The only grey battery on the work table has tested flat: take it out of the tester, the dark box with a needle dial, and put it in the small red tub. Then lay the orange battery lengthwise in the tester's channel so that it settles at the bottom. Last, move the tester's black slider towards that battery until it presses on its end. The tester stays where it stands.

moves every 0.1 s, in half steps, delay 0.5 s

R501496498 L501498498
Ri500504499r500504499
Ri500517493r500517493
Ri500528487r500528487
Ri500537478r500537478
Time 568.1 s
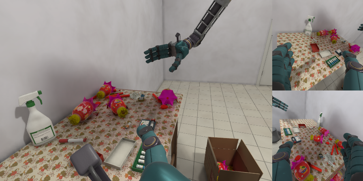C523 R527556494418530452445478580202t500381732i537616735m500616735r463616735e642446476 L471564305450535579577477559202t500620732i537383734m500383734r463383734e531428209

Ri500527482r500527482
Ri500519485r500519485
Ri500510492r500510492
hold
Rt500501500
R501496493507500495500t500506500m500494500
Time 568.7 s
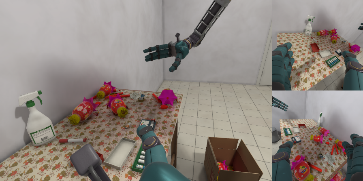C523 R527556495418530452445478580202t500381732i537650718m500616735r463650718e642446476 L471565305450535579577477559202t500620732i537383734m500383734r463383734e531428209

R497498487514502486500t500512500m500489500
R495498481522502479500t500511500m500489500
R494498476527502473500t500509499m500489499 L501496496
R495500475530502470500t500507499m500489499
R494500476530502470500t500506500m500489500
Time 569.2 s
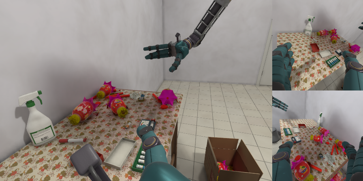C523 R527556495418530452445478580202t500381732i537665706m500616735r463665706e641445475 L471565305450535579577477559202t500620732i537383734m500383734r463383734e531428209

R496502476530500470500t500507500m500488500
R495502475530500470500t500507500m500487500
R493502474533500470500t500508500m500488500
R492504472531500471500t500508500m500488500
R490504471530500470500t500508499m500487500
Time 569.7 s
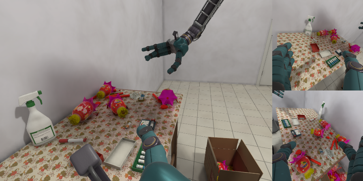C523 R526558490424554462442473577172t500396732i537664707m500597734r463664707e637424467 L471564305450535579577477559202t500620732i537383734m500383734r463383734e531428209

R491506470530500470500t500509500m500488500
R490508468531500471500t500509500m500488500
R491510470531500471500t500510500m500488500e418458424
R490510471527500473500t500510500m500488500e410468420
R490510471525500476500t500511500m500488500e406476417
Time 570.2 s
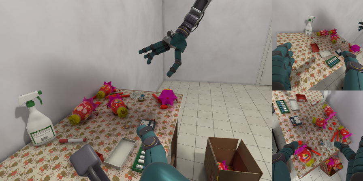C523 R525561485439577480437468571143t500407732i537664707m500578734r463664707e628406454 L471564305450535579577477559202t500620732i537383734m500383734r463383734e531428209

R492512472523498478500t500511500m500488500e399482411
R491512470523498478500t500510500m500488495e393488404
R490514468522498479500t500510500m500488487
R490516465522498479500t500511500m500489481
R487524456520494483500t500512500m500489482
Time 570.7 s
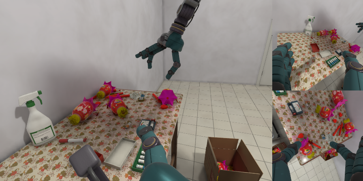C523 R523564479457590501431466564111t500420732i537664707m500560734r463664707e613396437 L471564305450535579577477559202t500620732i537383734m500383734r463383734e532428209

R481538432513488487500t500512500m500490489
R481554414506482492500t500512498m500490495
R477560406504480495500t500512491m500491499 L503496503
R477560406503478497500t500512485m500489499
R475558404501478498500t500511482m500495500
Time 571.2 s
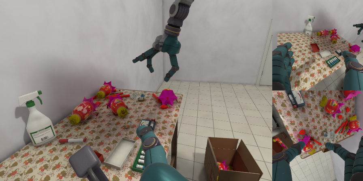C523 R520568472470594517425466556076t500435732i537664707m500539718r463664707e592394416 L471564305450535579577477559202t500620732i537383734m500383734r463383734e532428209

R477556408496478499500t500511484m500495500
R477554411487478497500t500510490m500497500
R478552417484478492500t500507495
R476548423482480485500t500505499
R478542430484484476500t500504501
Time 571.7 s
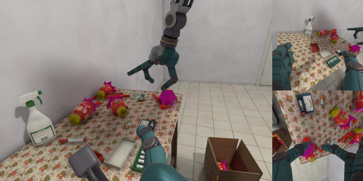C523 R514582450473595518415468541041t500455721i537664707m500524710r463664707e579401408 L471565305450535579577477559202t500620732i537383734m500383734r463383734e532428209

R479534441490486471500t500505501 L503498500
R483526452495488472500t500506500 L503496500
R488520464499492476500t500506500
R494512479501496483500t500505500
Rt500501499i500499500m500498499r500499500
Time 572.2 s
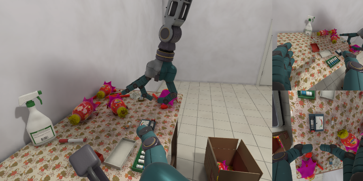C523 R508596428479598504406479528024t500468707i537664707m500520710r463664707e568412404 L471564305450535579577477559202t500620732i537383734m500383734r463383734e532428209

Rt500503498i500496504m500493497r500496504 L503496503
Rt500500499i500500499m500499500r500500499
Rt500503499i500497503m500497499r500497503
Rt500501501i500503498m500504502r500503498
L503496500
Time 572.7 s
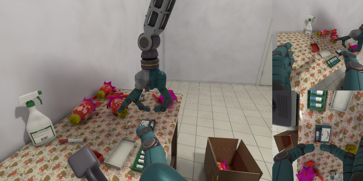C523 R505603418500600499402501521017t500475708i537664707m500520710r463664707e557422388 L471565305450535579577477559202t500620732i537383734m500383734r463383734e532427209

R504496501
R506494502
hold
hold
hold
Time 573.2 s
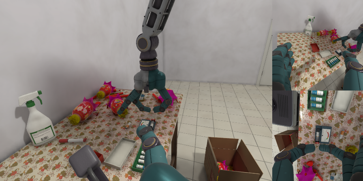C523 R505603418500600500402500521013t500477707i537663707m500518710r463663707e557422388 L471565305450535579577477559202t500620732i537383734m500383734r463383734e532428209

R499514489
R494534476
R493556468501502498500 L502498501
R490562471
R494558479502502501500
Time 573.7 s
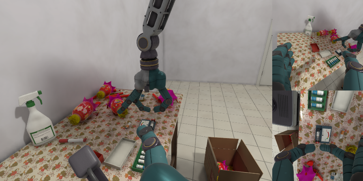C523 R505602418500600500402500521015t500477708i537663708m500520710r463663708e558421388 L471564305450535579577477559202t500620732i537383734m500383734r463383734e532428209

R499550492
R503536497
R503524500
R502508501
R504504501m500502502
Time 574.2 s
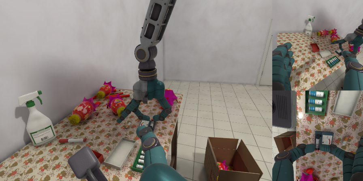C523 R503615412502600500403501522015t500477708i537663708m500520710r463663708e552432384 L471565305450535579577477559202t500620732i537383734m500383734r463383734e531428209

hold
Rt500500501m500503503
hold
R504502501t500505501m500498503
R504500501m500497502
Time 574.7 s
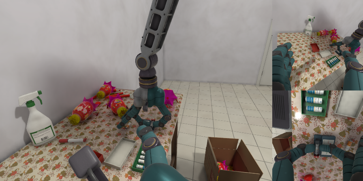C523 R503621411500600501403500522013t500477707i537663708m500518709r463663708e550436385 L471565305450535579577477559202t500620732i537383734m500383734r463383734e532428209

R504500501
Rt500499500m500496501
Rt500500499m500501501
Ri500499501m500499500r500499501
Ri500497503m500501500r500497503
Rt500502500i500496504m500500501r500496504
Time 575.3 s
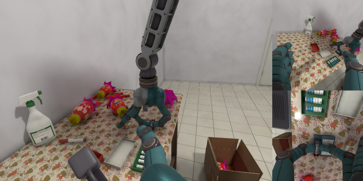C523 R503620411500600501403500522007t500481708i537663708m500516710r463663708e551436386 L471565305450535579577477559202t500620732i537383734m500383734r463383734e531428209

Ri500496503r500496503
R504498501t500501500i500497502r500497502
R504492501
R504484501
R504472501t500501499i500505496m500499500r500505496
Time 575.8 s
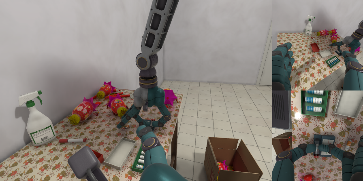C523 R503621411500600501403500522007t500480708i537661709m500515709r463661709e551436386 L471565305450535579577477559202t500620732i537383734m500383734r463383734e531428209

R501462498500502503500
R494452495503508513500
R486444489502512523500t500502500i500511490m500498500r500511490
R478436479501518530500t500504501m500496501
R469432472502520533500t500504501m500496501
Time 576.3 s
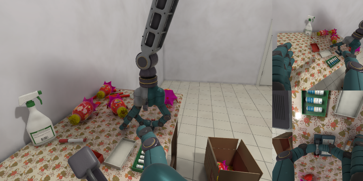C523 R503619411500600501403500522006t500481708i537652717m500515710r463652717e551434385 L471565305450535579577477559202t500620732i537383734m500383734r463383734e531428209

R454430465503524531500t500504500m500495500
R440434456501526527500t500500499m500499499
R435448454496524517500t500501499i500504497m500498498r500504497
R459472471i500502498r500502498
Ri500500499m500498499r500500499
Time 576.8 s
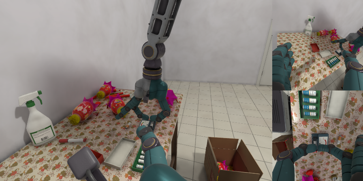C523 R499606408483599503407483532001t500484708i537658713m500513711r463657713e559418388 L471565305450535579578477559202t500620732i537383734m500383734r463383734e532428209

Ri500498501r500498501
R505498504499500502500i500494505r500494505
Ri500494505r500494505
hold
R504498501498506499500i500499501m500499500r500499501 L502496501
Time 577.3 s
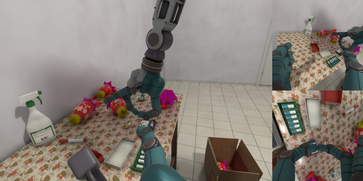C523 R486594400469595508418469548000t500485708i537660711m500511710r463659711e561412381 L471565305450535579578477559202t500620732i537383734m500383734r463383734e531428209

R505498504496516499500t500497500i500505496m500503500r500505496
R507500504490528500500t500493500i500510492m500508500r500510492 L503496503
R511500506487534500500t500492500i500510492m500509500r500510491
R512502507487536500500
R509500508488536498500i500502498r500503497
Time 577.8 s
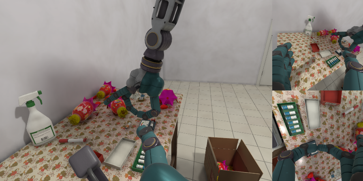C523 R486594400468595507418469548000t500485708i537653716m500511710r463653716e561412381 L471565305450535579577477559202t500620732i537383734m500383734r463383734e532428209

R511502506488536498500t500499500
R509500505488536498500i500502498
R511502506488538498500
R509500508491538498500i500504496
R511500506491536498500
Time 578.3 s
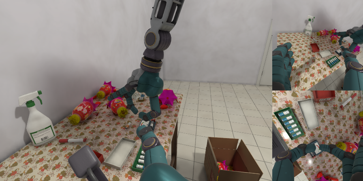C523 R488595401471596507433475570014t500478708i537663708m500520711r463663707e560413380 L471565305450535579577477559202t500620732i537383734m500383734r463383734e532428209

R511500506491536498500
R511502506491536498500
R511502506491536498500
R509500508491536498500i500505495
R511500506491536498500
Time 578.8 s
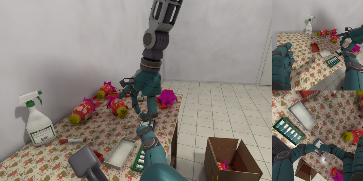C523 R490596402475597506461484591015t500477708i537661709m500520711r463664706e559414375 L471565305450535579577477559202t500620732i537383734m500383734r463383734e531428209

R511502506491536498500
R511502506493536499500
R511502506494538498500
R511502506494538498500
R510500503493536496500
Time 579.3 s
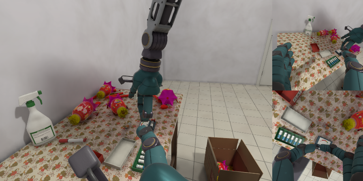C523 R492597404479598505493494600015t500477708i537661710m500520711r463664706e557416368 L471565305450535579577477559202t500620732i537383734m500383734r463383734e531428209

R511500506494536498500e487526463
R511502509494538498500e488526461
R509502505494538498500
R511502506494536498500
R511500506495536496500
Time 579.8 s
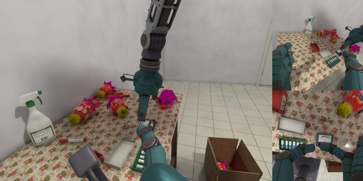C523 R494598405483598504526501596015t500477708i537661710m500520711r463664706e555419362 L471565305450535579577477559202t500620732i537383734m500383734r463383734e532428209

R511502506495536496500
R509502505497538497500
R509502508497538497500
R511502506497538497500
R509502508497536497500
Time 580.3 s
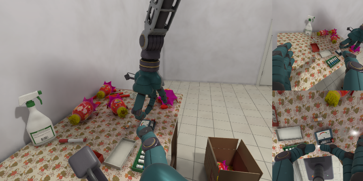C523 R496599406486599503557506582015t500477708i537661710m500520711r463664706e553424354 L471565305450535579577477559202t500620732i537383734m500383734r463383734e532428209

R511502506495536496500
R511502506495536496500
R511500506497538497500e491530480
R512502505497538497500
R511502506498538496500
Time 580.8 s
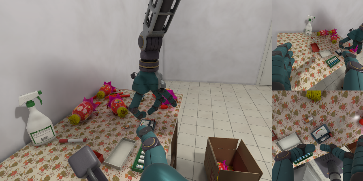C523 R498601407491600502582506557015t500477708i537661710m500520711r463664706e551429349 L471565305450535579577477559202t500620732i537383734m500383734r463383734e532428209

R511502506498536496500
R509502508498536496500
R511500506498538496500
R511502506498538496500
R511502506500536497500e493532484
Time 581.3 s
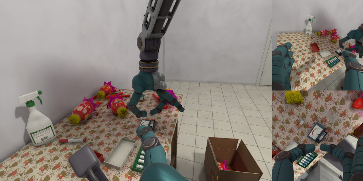C523 R500602408494600501596505526015t500477708i537661710m500520711r463664706e550434345 L471565305450535579577477559202t500620732i537383734m500383734r463383734e531428209

R509502505500532497500e494528485
R507500504500522497500
R503498503501510498500
hold
hold
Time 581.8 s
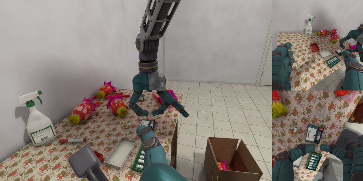C523 R503603410499600500600501492015t500477708i537661710m500520711r463664706e548439342 L471565305450535579577477559202t500620732i537383734m500383734r463383734e531428209

hold
R507514514499502502500
R508530525499506502500
R509548533499508502500
R507554529500508500500
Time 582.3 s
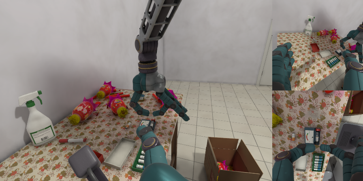C523 R503603410500600500598500478015t500477708i537661710m500520711r463664706e548442341 L471565305450535579577477559202t500620732i537383734m500383734r463383734e532428209

R506552521
R505542509e490540515
R503530503500500503500e493532505
R504520501e496522502
R502508501
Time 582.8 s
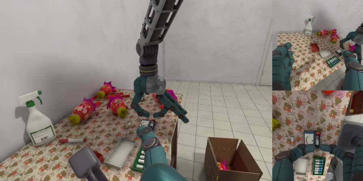C523 R504610415500600500597500474015t500477708i537661710m500520711r463664706e545448347 L471565305450535579577477559202t500620732i537383734m500383734r463383734e532428209

hold
hold
hold
R503498500
hold
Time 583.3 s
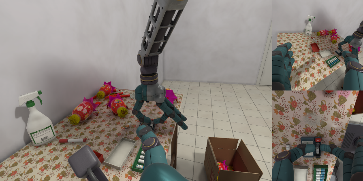C523 R504620417500600500596500473015t500477708i537661710m500520711r463664706e544454349 L471565305450535579577477559202t500620732i537383734m500383734r463383734e531428209

R503498500
hold
hold
R502500501
R502502501
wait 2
Rt500504501i500503497m500495500
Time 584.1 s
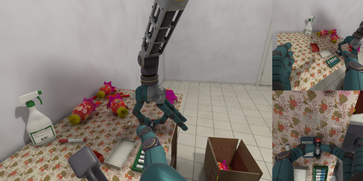C523 R504620416500600500596500473015t500477708i537661710m500520711r463664706e544454349 L471565305450535579577477559202t500620732i537383734m500383734r463383734e531428209

hold
Rt500504501m500495500
Rt500503501m500499500
Rt500503501
Rt500503501
Rt500499500m500498499
Rt500500499i500503497m500495497r500496504
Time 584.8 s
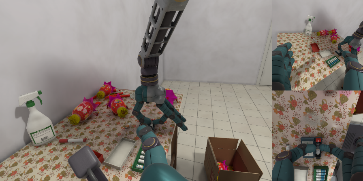C523 R504620416500600500596500473008t500480707i537660711m500517711r463664706e544454349 L471565305450535579577477559202t500620732i537383734m500383734r463383734e531428209

Rt500501498i500498502m500492496r500490508
Rt500503498i500492506m500492496r500490508
Ri500490508r500490508
Ri500491507r500490507
Ri500495503r500490507
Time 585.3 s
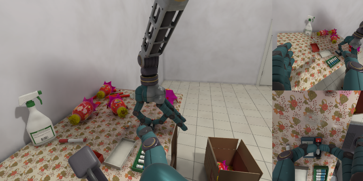C523 R504620416500600500596500473006t500483708i537659711m500517711r463664706e544454349 L471565305450535579577477559202t500620732i537383734m500383734r463383734e531428209

Ri500496502r500489507
Ri500497502r500489507
Ri500493504r500489506
Ri500492504r500489506
R503498500t500503499i500495503r500489506
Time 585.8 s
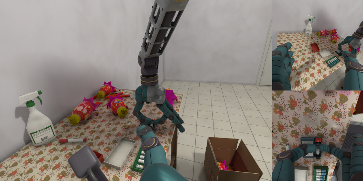C523 R504620416500600500596500473006t500482707i537646722m500516711r463649718e544454349 L471565305450535579577477559202t500620732i537383734m500383734r463383734e531428209

R503492500i500495503r500490505
R503484500i500494503
R502472501i500497502
R502464501500498503500i500498501m500494497
R497460497502490507500i500498500
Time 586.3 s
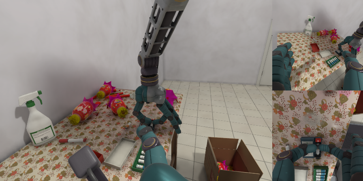C523 R504620416500600500596500473006t500482707i537636727m500516711r463633728e544454349 L471565305450535579577477559202t500620732i537383734m500383734r463383734e531428209

R495462493503480513500i500499500
R490460490504474517500t500505497i500498500m500493497e515444504
R489458488506470518500i500496502e518436510
R486456483507468519500e519438508
R483456480509468518500i500496502e519440511
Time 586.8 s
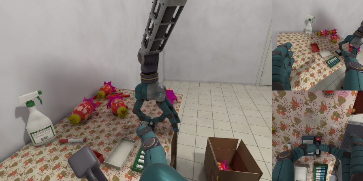C523 R504615416498600500597502474006t500482708i537631730m500515710r463625732e545448348 L471565305450535579577477559202t500620732i537383734m500383734r463383734e531428209

R480458481508466515500e519450508
R475460480511466512500
R474464478511466509500
R470464473511468509500
R469468472511466509500e508484478
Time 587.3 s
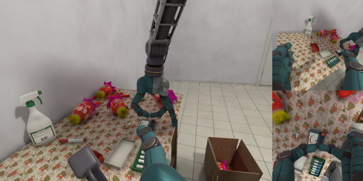C523 R500606413482598504598518500005t500482708i537626732m500515711r463624732e550430351 L471564305450535579578477559202t500620732i537383734m500383734r463383734e531428209

R466472472512466507500
R463476472512464502500
R459478468510464500500
R456480469510464500500e500510474
R457484467510464500500e499516470
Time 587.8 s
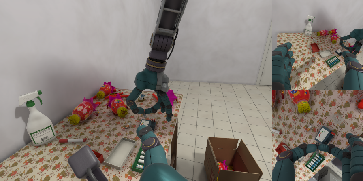C523 R492596407471595507592526531005t500482708i537625732m500515711r463624732e555421349 L471565305450535579578477559202t500620732i537383734m500383734r463383734e531428209

R457488467512462502500e496518473
R457492467512462502500
R456494469510464500500
R456496469510464500500
R456498469510464503500
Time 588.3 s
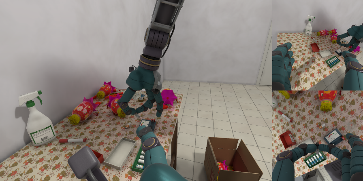C523 R482591399467594507576522561005t500482708i537625732m500515711r463624732e555422342 L471565305450535579577477559202t500620732i537383734m500383734r463383734e532428209

R457500467510464503500e493526484
R457500467512464502500e491530482
R457500467512464502500e492530485
R456502469510464503500e491528492
R457506467509464502500e488530498
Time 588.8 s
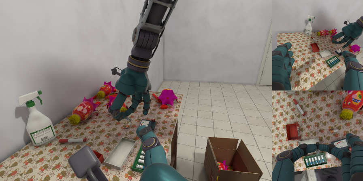C523 R470590391466594505552514584005t500482708i537625732m500515711r463624732e555426337 L471565305450535579577477559202t500620732i537383734m500383734r463383734e531428209

R457506467507464504500e488526508
R459508468508464506500e487524515
R459510471506462508500
R459512471507462511500
R460516472505464512500
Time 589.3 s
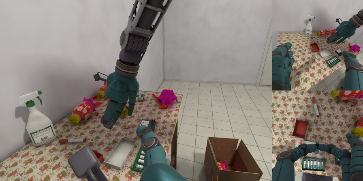C523 R458592382464593503522505597005t500482708i537625732m500515711r463624732e553432333 L471565305450535579577477559202t500620732i537383734m500383734r463383734e532428209

R463518472507466514500
R465518471507466516500
R466520472507468516500e486522548
R474518478504472517500e487524544
R482514485504478514500e489524532
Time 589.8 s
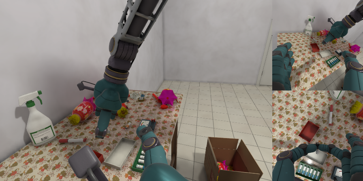C523 R447595374460592498488497599005t500482708i537625732m500515711r463624732e550436339 L471565305450535579577477559202t500620732i537383734m500383734r463383734e532428209

R491506495502490510500e492516525
hold
R503496503
R504496501499500502500m500494498
hold
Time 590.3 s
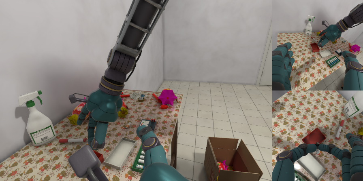C523 R438601367451587492462487591005t500482708i537625733m500515711r463624732e547440348 L471565305450535579577477559202t500620732i537383734m500383734r463383734e532428209

hold
hold
hold
hold
hold
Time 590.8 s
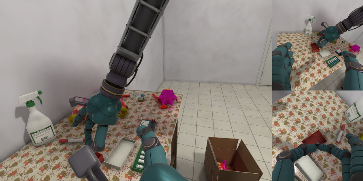C523 R436602366449585491459485590005t500482708i537625733m500515711r463624732e547441350 L471565305450535579577477559202t500620732i537383734m500383734r463383734e532428209

R504494501
R504494501500498500500
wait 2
R488510498
R475524495
R467538493
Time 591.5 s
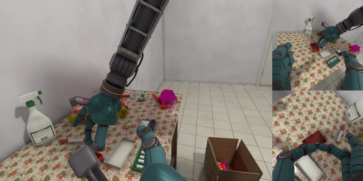C523 R437601366448585491459485590005t500482708i537625733m500515712r463624732e547440350 L471565305450535579577477559202t500620732i537383734m500383734r463383734e532428209

R465542495502498501500
R477542496
R487540500
R496530502e493542505
R499520502t500503498m500495497e496530505
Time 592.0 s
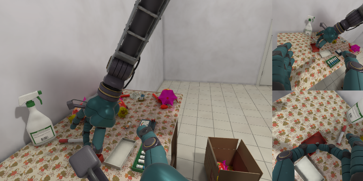C523 R432606366449586490458486590005t500482708i537625733m500515712r463624732e545447350 L471565305450535579577477559202t500620732i537383734m500383734r463383734e532428209

R502508501t500501499m500498499e496522502
Rt500499500m500501500
Rt500498500m500502500
Rt500498500m500503500
Rt500497500m500503500
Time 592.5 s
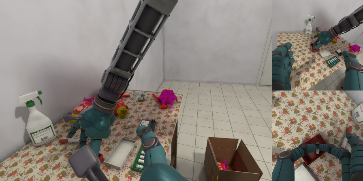C523 R428616365449586490458485589005t500482708i537625733m500515712r463625732e543458350 L471565305450535579577477559202t500620732i537383734m500383734r463383734e532427209

Rt500496500m500504500
Rt500497500
hold
hold
hold
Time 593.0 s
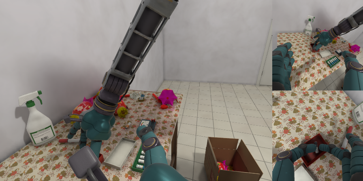C523 R428616365449585491458484589010t500480708i537625733m500518712r463625732e543458350 L471565305450535579577477559202t500620732i537383734m500383734r463383734e532428209

hold
R503478500
R504458501
R503446503495508496500i500507497r500507497
R508452506492516491500i500522488m500500499r500521489
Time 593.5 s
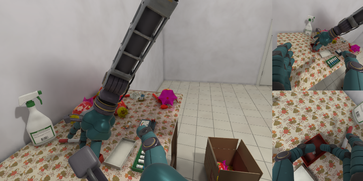C523 R428616365449585491458484589016t500477708i537625733m500521712r463625732e543458350 L471565305450535579577477559202t500620732i537383734m500383734r463383734e532428209

R510456510490524487500i500522487r500526485
R512456517490530484500i500521486r500524485
R513454519490534484500i500519486r500519486
R515454520490536487500i500516488r500512490
R518456522492538488500i500510492r500507493
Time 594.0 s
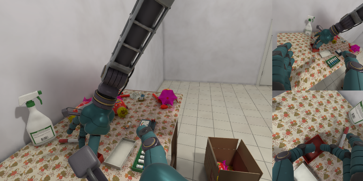C523 R428608365450586491462488592016t500477708i537633729m500521711r463633728e544452348 L471564305450535579578477559202t500620732i537383734m500383734r463383734e532428209

R519458524492538491500i500504496r500504496e509502458
R521462525492536494500i500501499e509502461
R521464528493536496500i500504496e507498472
R524466530491538498500i500506494
R526468534491538498500i500505495r500501500
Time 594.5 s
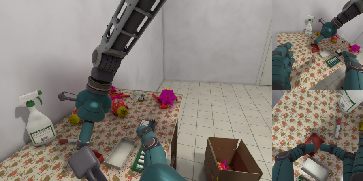C523 R432598370459591496491501600016t500477708i537663708m500521711r463661709e547449337 L471565305450535579577477559202t500620732i537383734m500383734r463383734e531428209

R528474536491536498500i500505495
R526478537488536498500
R529482537488536498500
R529484540488536498500
R531488538488536498500e498504499
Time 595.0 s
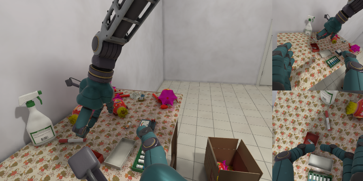C523 R437590377461592501524509597016t500477708i537660710m500521711r463664706e549444331 L471565305450535579578477559202t500620732i537383734m500383734r463383734e532428209

R531490541488536498500e497508500
R531494538488536498500
R532496540488536498500
R532498540488538498500
R531500538488536498500
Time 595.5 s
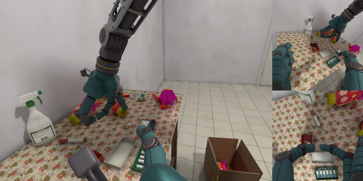C523 R444587386463593503553519582016t500477708i537660710m500521711r463664707e550440332 L471565305450535579577477559202t500620732i537383734m500383734r463383734e532428209

R529506537488536498500
R531508538490536500500e492518506
R531510538490536500500e493518505
R529510537490536500500e492518509
R528514536490536497500e490526512
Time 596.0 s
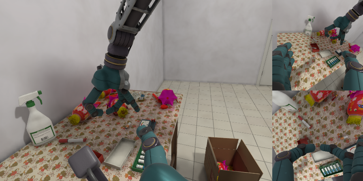C523 R451587396465594504577526558016t500477708i537660710m500521711r463664707e550438334 L471565305450535579577477559202t500620732i537383734m500383734r463383734e532428209

R526516534488534493500e487534515
R523518532486534489500
R520518532486532486500
R520520529488532483500
R517520530490530481500
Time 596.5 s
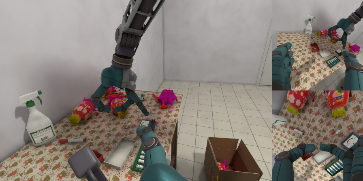C523 R458590405468594506592530527016t500477708i537660710m500521711r463664707e549441337 L471565305450535579577477559202t500620732i537383734m500383734r463383734e532428209

R516522524490530481500
R515524526490530481500
R514524524489530478500
R512524523491528477500
R511524522494526476500
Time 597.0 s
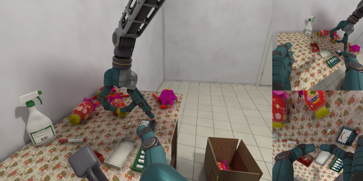C523 R463596412482598502598518495016t500477708i537660710m500521711r463664707e545451343 L471565305450535579577477559202t500620732i537383734m500383734r463383734e532428209

R510526519494526476500
R510524516495524478500
R508522515495520481500
R506512508498512490500
R503504505
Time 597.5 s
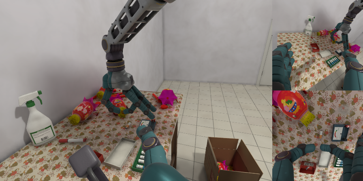C523 R467602418503600496595496469016t500477708i537660710m500521711r463664707e542467357 L471565305450535579577477559202t500620732i537383734m500383734r463383734e532427209

hold
R501496498
hold
R502496501499500502500
R503498503
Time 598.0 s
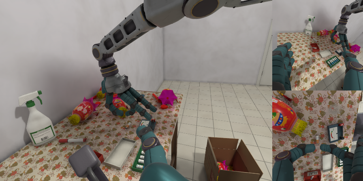C523 R469607420517598492587481455016t500477708i537660710m500521711r463664707e542481371 L471565305450535579577477559202t500620732i537383734m500383734r463383734e532427209

R508514499
R515534497500498500500
R518552497498496499500e507548511
R515556497e507554516
R513554497e507552519
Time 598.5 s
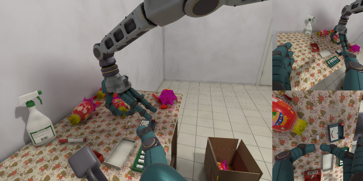C523 R468607420516598492588482456016t500477708i537660710m500521711r463664707e542480371 L471565305450535579577477559202t500620732i537383734m500383734r463383734e532428209

R507542498499498502500
R504530501
R501520498
hold
hold
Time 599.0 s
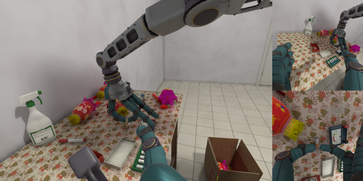C523 R471619419518598491588480457016t500477708i537660710m500521711r463664707e543489373 L471565305450535579577477559202t500620732i537383734m500383734r463383734e532428209

hold
R506500499t500501502i500504496m500497500
R506498499t500503502m500495500
Rt500503501m500495500
R506498499t500504501m500495500
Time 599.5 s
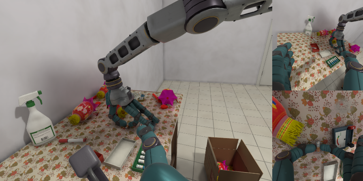C523 R471624420517598492589481458014t500478707i537660710m500521711r463664707e544492374 L471564305450535579577477559202t500620732i537383734m500383734r463383734e531428209

Rt500503501m500499500
Rt500499500i500504496m500498499r500499501
Rt500499499i500500499m500497498r500495504
Ri500498501r500493506
Rt500501500i500498501m500496498r500493506
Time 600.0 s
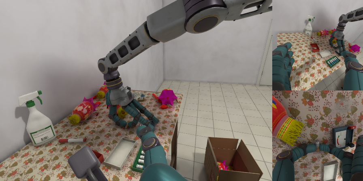C523 R471624419517598491589481458007t500481707i537659711m500516711r463664707e544492374 L471565305450535579577477559202t500620732i537383734m500383734r463383734e531428209

R504492501i500501499r500491507
R504486501
R504476501
R503464500i500505496r500495503
R504450498502498504500r500495503
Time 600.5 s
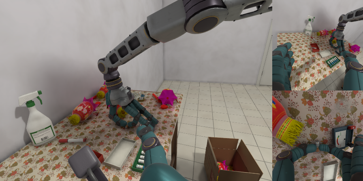C523 R471624419517598491589481458006t500481707i537650718m500516711r463658712e544492374 L471565305450535579577477559202t500620732i537383734m500383734r463383734e531428209

R508438499504496508500
R517432496505494512500e492422426 Le497504500
R525428495507492516500t500502499m500498500r500499501e498414415 Le498504499
R531428494509490518500e504412417
R547430490508488515500e511408424
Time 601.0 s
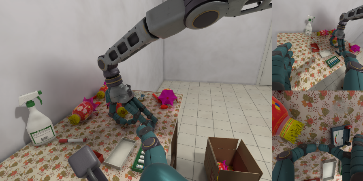C523 R471618420516598491589482458005t500481708i537649720m500515710r463648719e543486370 L471565305450535579577477559202t500620732i537383734m500383734r463383734e532428209

R571434483505486509500e519412427
R590454479505484504500
R596482478503484500500
R586510478501486496500
R569524482501490493500e504502480
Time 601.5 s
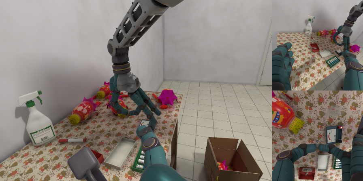C523 R477602418500600497594499465005t500481708i537649719m500515711r463646721e543460349 L471565305450535579578477559202t500620732i537383734m500383734r463383734e532428208

R553528487500492490500e498522483
R539524491499494492500e495528491
R525516495498494493500
hold
hold
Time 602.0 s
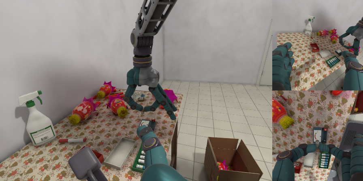C523 R498599413496600500597504477005t500481708i537649719m500515711r463646721e548444338 L471565305450535579578477559202t500620732i537383734m500383734r463383734e532428208

R502496501
hold
R503500503500502500500
R505516507500506500500
R507534511500508500500
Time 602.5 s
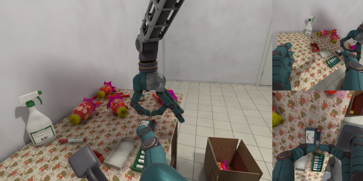C523 R503603411499600499598500481005t500481708i537649719m500515711r463646721e547447337 L471565305450535579577477559202t500620732i537383734m500383734r463383734e532428209

R507550514500512500500
R507554514502512501500
R506550508502508501500e491546508
R505540504
R502528501
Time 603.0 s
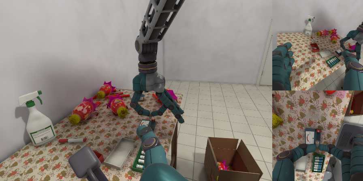C523 R503607412500600499597500478005t500481708i537649719m500515711r463646721e546449338 L471565305450535579577477559202t500620732i537383734m500383734r463383734e532428209

R502518501i500503497
R504510501t500501500i500501499m500499500
Rt500499500i500501499m500501500
Rt500498500m500501500
Rt500497500i500504497m500502500
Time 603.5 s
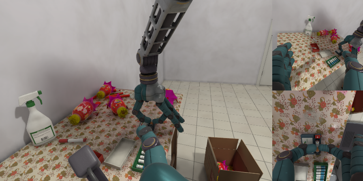C523 R504619414501600500596499472005t500481708i537649719m500515711r463646721e544458341 L471565305450535579577477559202t500620732i537383734m500383734r463383734e532428209

Rt500496500m500503500
Rt500495501m500504500
Rt500495501
hold
Rt500497501
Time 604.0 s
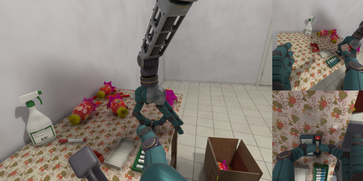C523 R504620414500600500596500472007t500480707i537644723m500516711r463646721e544459341 L471565305450535579577477559202t500620732i537383734m500383734r463383734e532428209

hold
hold
R502484501
R500468500t500502500i500520484m500496499r500518486
R498456490t500506500m500494499
R497458479r500515488e509484471
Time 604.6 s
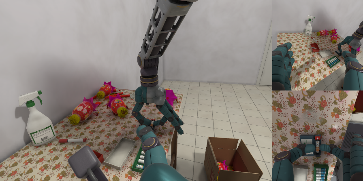C523 R504620414500600500596500472016t500475708i537644723m500520711r463646721e544459341 L471565305450535579577477559202t500620732i537383734m500383734r463383734e532428209

R493472468t500505500m500495500
R494490464t500504500m500495500
R491500467t500504500m500495500
R495500475t500504500
R497498487t500505499
R501496496t500505499
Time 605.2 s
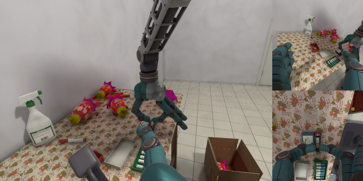C523 R503613411499600500596501472006t500480708i537663708m500514710r463663707e546454337 L471565305450535579577477559202t500620732i537383734m500383734r463383734e532428209

Rt500501499i500499501m500497499r500499501
Rt500501498i500495504m500496498r500492506
Ri500493506r500490508
Rt500501499i500493506r500490508
Ri500492506r500492506
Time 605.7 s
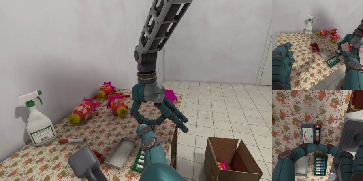C523 R501613405500600501596500472000t500485708i537664707m500510711r463664707e547454333 L471565305450535579577477559202t500620732i537383734m500383734r463383734e532428209

R502498501t500502499m500497499r500492506
Rt500501499i500495503r500494505
Ri500494504m500498499r500496503
Ri500494504
hold
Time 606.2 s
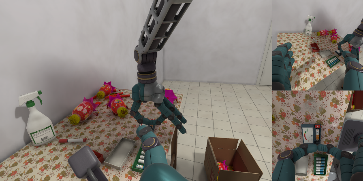C523 R501613405500600500596500472000t500484708i537657713m500509710r463654715e547454333 L471565305450535579577477559202t500620732i537383734m500383734r463383734e532428209

Rr500499500
R502502501
R502516501
R503524500t500501499
R503522500
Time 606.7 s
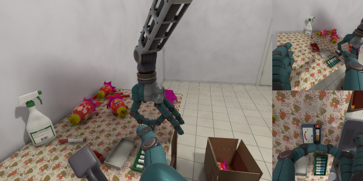C523 R501613405500600500596500472000t500484708i537647720m500509710r463646721e547454333 L471565305450535579577477559202t500620732i537383734m500383734r463383734e532428209

R503510503
R505506507
R505506509
R505506509
R507506511t500502500m500497500
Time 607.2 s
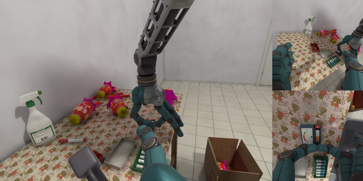C523 R501617405500600500596500472000t500484707i537645721m500509709r463645721e546456334 L471565305450535579577477559202t500620732i537383734m500383734r463383734e532428209

R507504511e497514503
R505504509
hold
hold
hold
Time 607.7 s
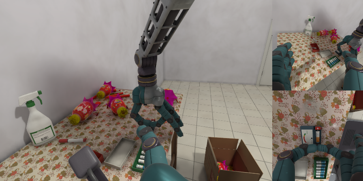C523 R502617406500600500596500472000t500484707i537645721m500509709r463645721e546456336 L471565305450535579577477559202t500620732i537383734m500383734r463383734e532428209

R505490504t500499502i500502499m500501502r500502499
R506474502t500490507i500509494m500514509r500509494
R511450499502494504500t500479512i500516488m500527512r500515489
R518430494504486508500t500473512i500516487m500532513r500516488e516442477
R535414490504480511500r500511491e526418472
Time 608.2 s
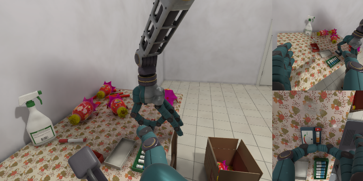C523 R502617407500600500596500472000t500485707i537645721m500509709r463645721e546457336 L471565305450535579577477559202t500620732i537383734m500383734r463383734e532428209

R550410487505476512500t500487504e534402474
R567414482506474515500t500492503e542392480
R579424477507472514500t500497501r500504496e548398480
R586436475507474511500t500499500e546414479
R586450475506478508500t500502498e542436475
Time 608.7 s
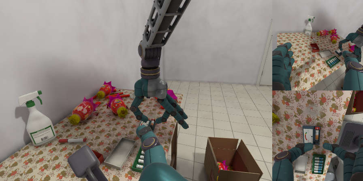C523 R505604407495600502598506480052t500460720i537663708m500540725r463664707e549443332 L471565305450535579578477559202t500620732i537383734m500383734r463383734e532428209

R579464477506480508500t500501499e531462469
R571476481506482505500e523482462
R557482485505486504500e515496466
R546490489503490503500e509504474
R528494495e503504487
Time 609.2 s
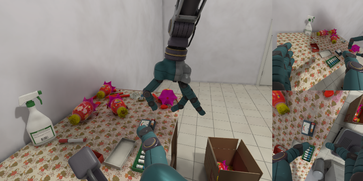C523 R523587401480598506598520504062t500453723i537664706m500544725r463660710e562417327 L471564305450535579578477559202t500620732i537383734m500383734r463383734e532428209

hold
hold
hold
hold
hold
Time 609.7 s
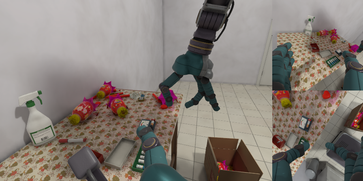C523 R536582397473596508595525516062t500454723i537664706m500544725r463661710e566415318 L471565305450535579578477559202t500620732i537383734m500383734r463383734e532428209

hold
hold
hold
hold
hold
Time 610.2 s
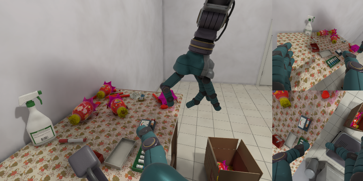C523 R536583397474596508596524516062t500454723i537664706m500544725r463661710e566415319 L471565305450535579577477559202t500620732i537383734m500383734r463383734e532428209

hold
hold
hold
hold
hold
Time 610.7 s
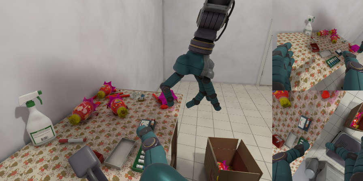C523 R536583397474596508596524516062t500454723i537664706m500544725r463661710e566415319 L471565305450535579577477559202t500620732i537383734m500383734r463383734e532428209

hold
hold
hold
hold
hold
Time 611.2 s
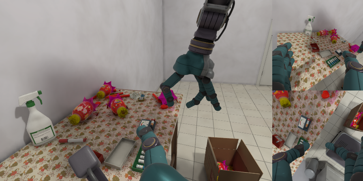C523 R536583397474596508596524516062t500454723i537664706m500544725r463661710e566415319 L471565305450535579577477559202t500620732i537383734m500383734r463383734e532428209

done
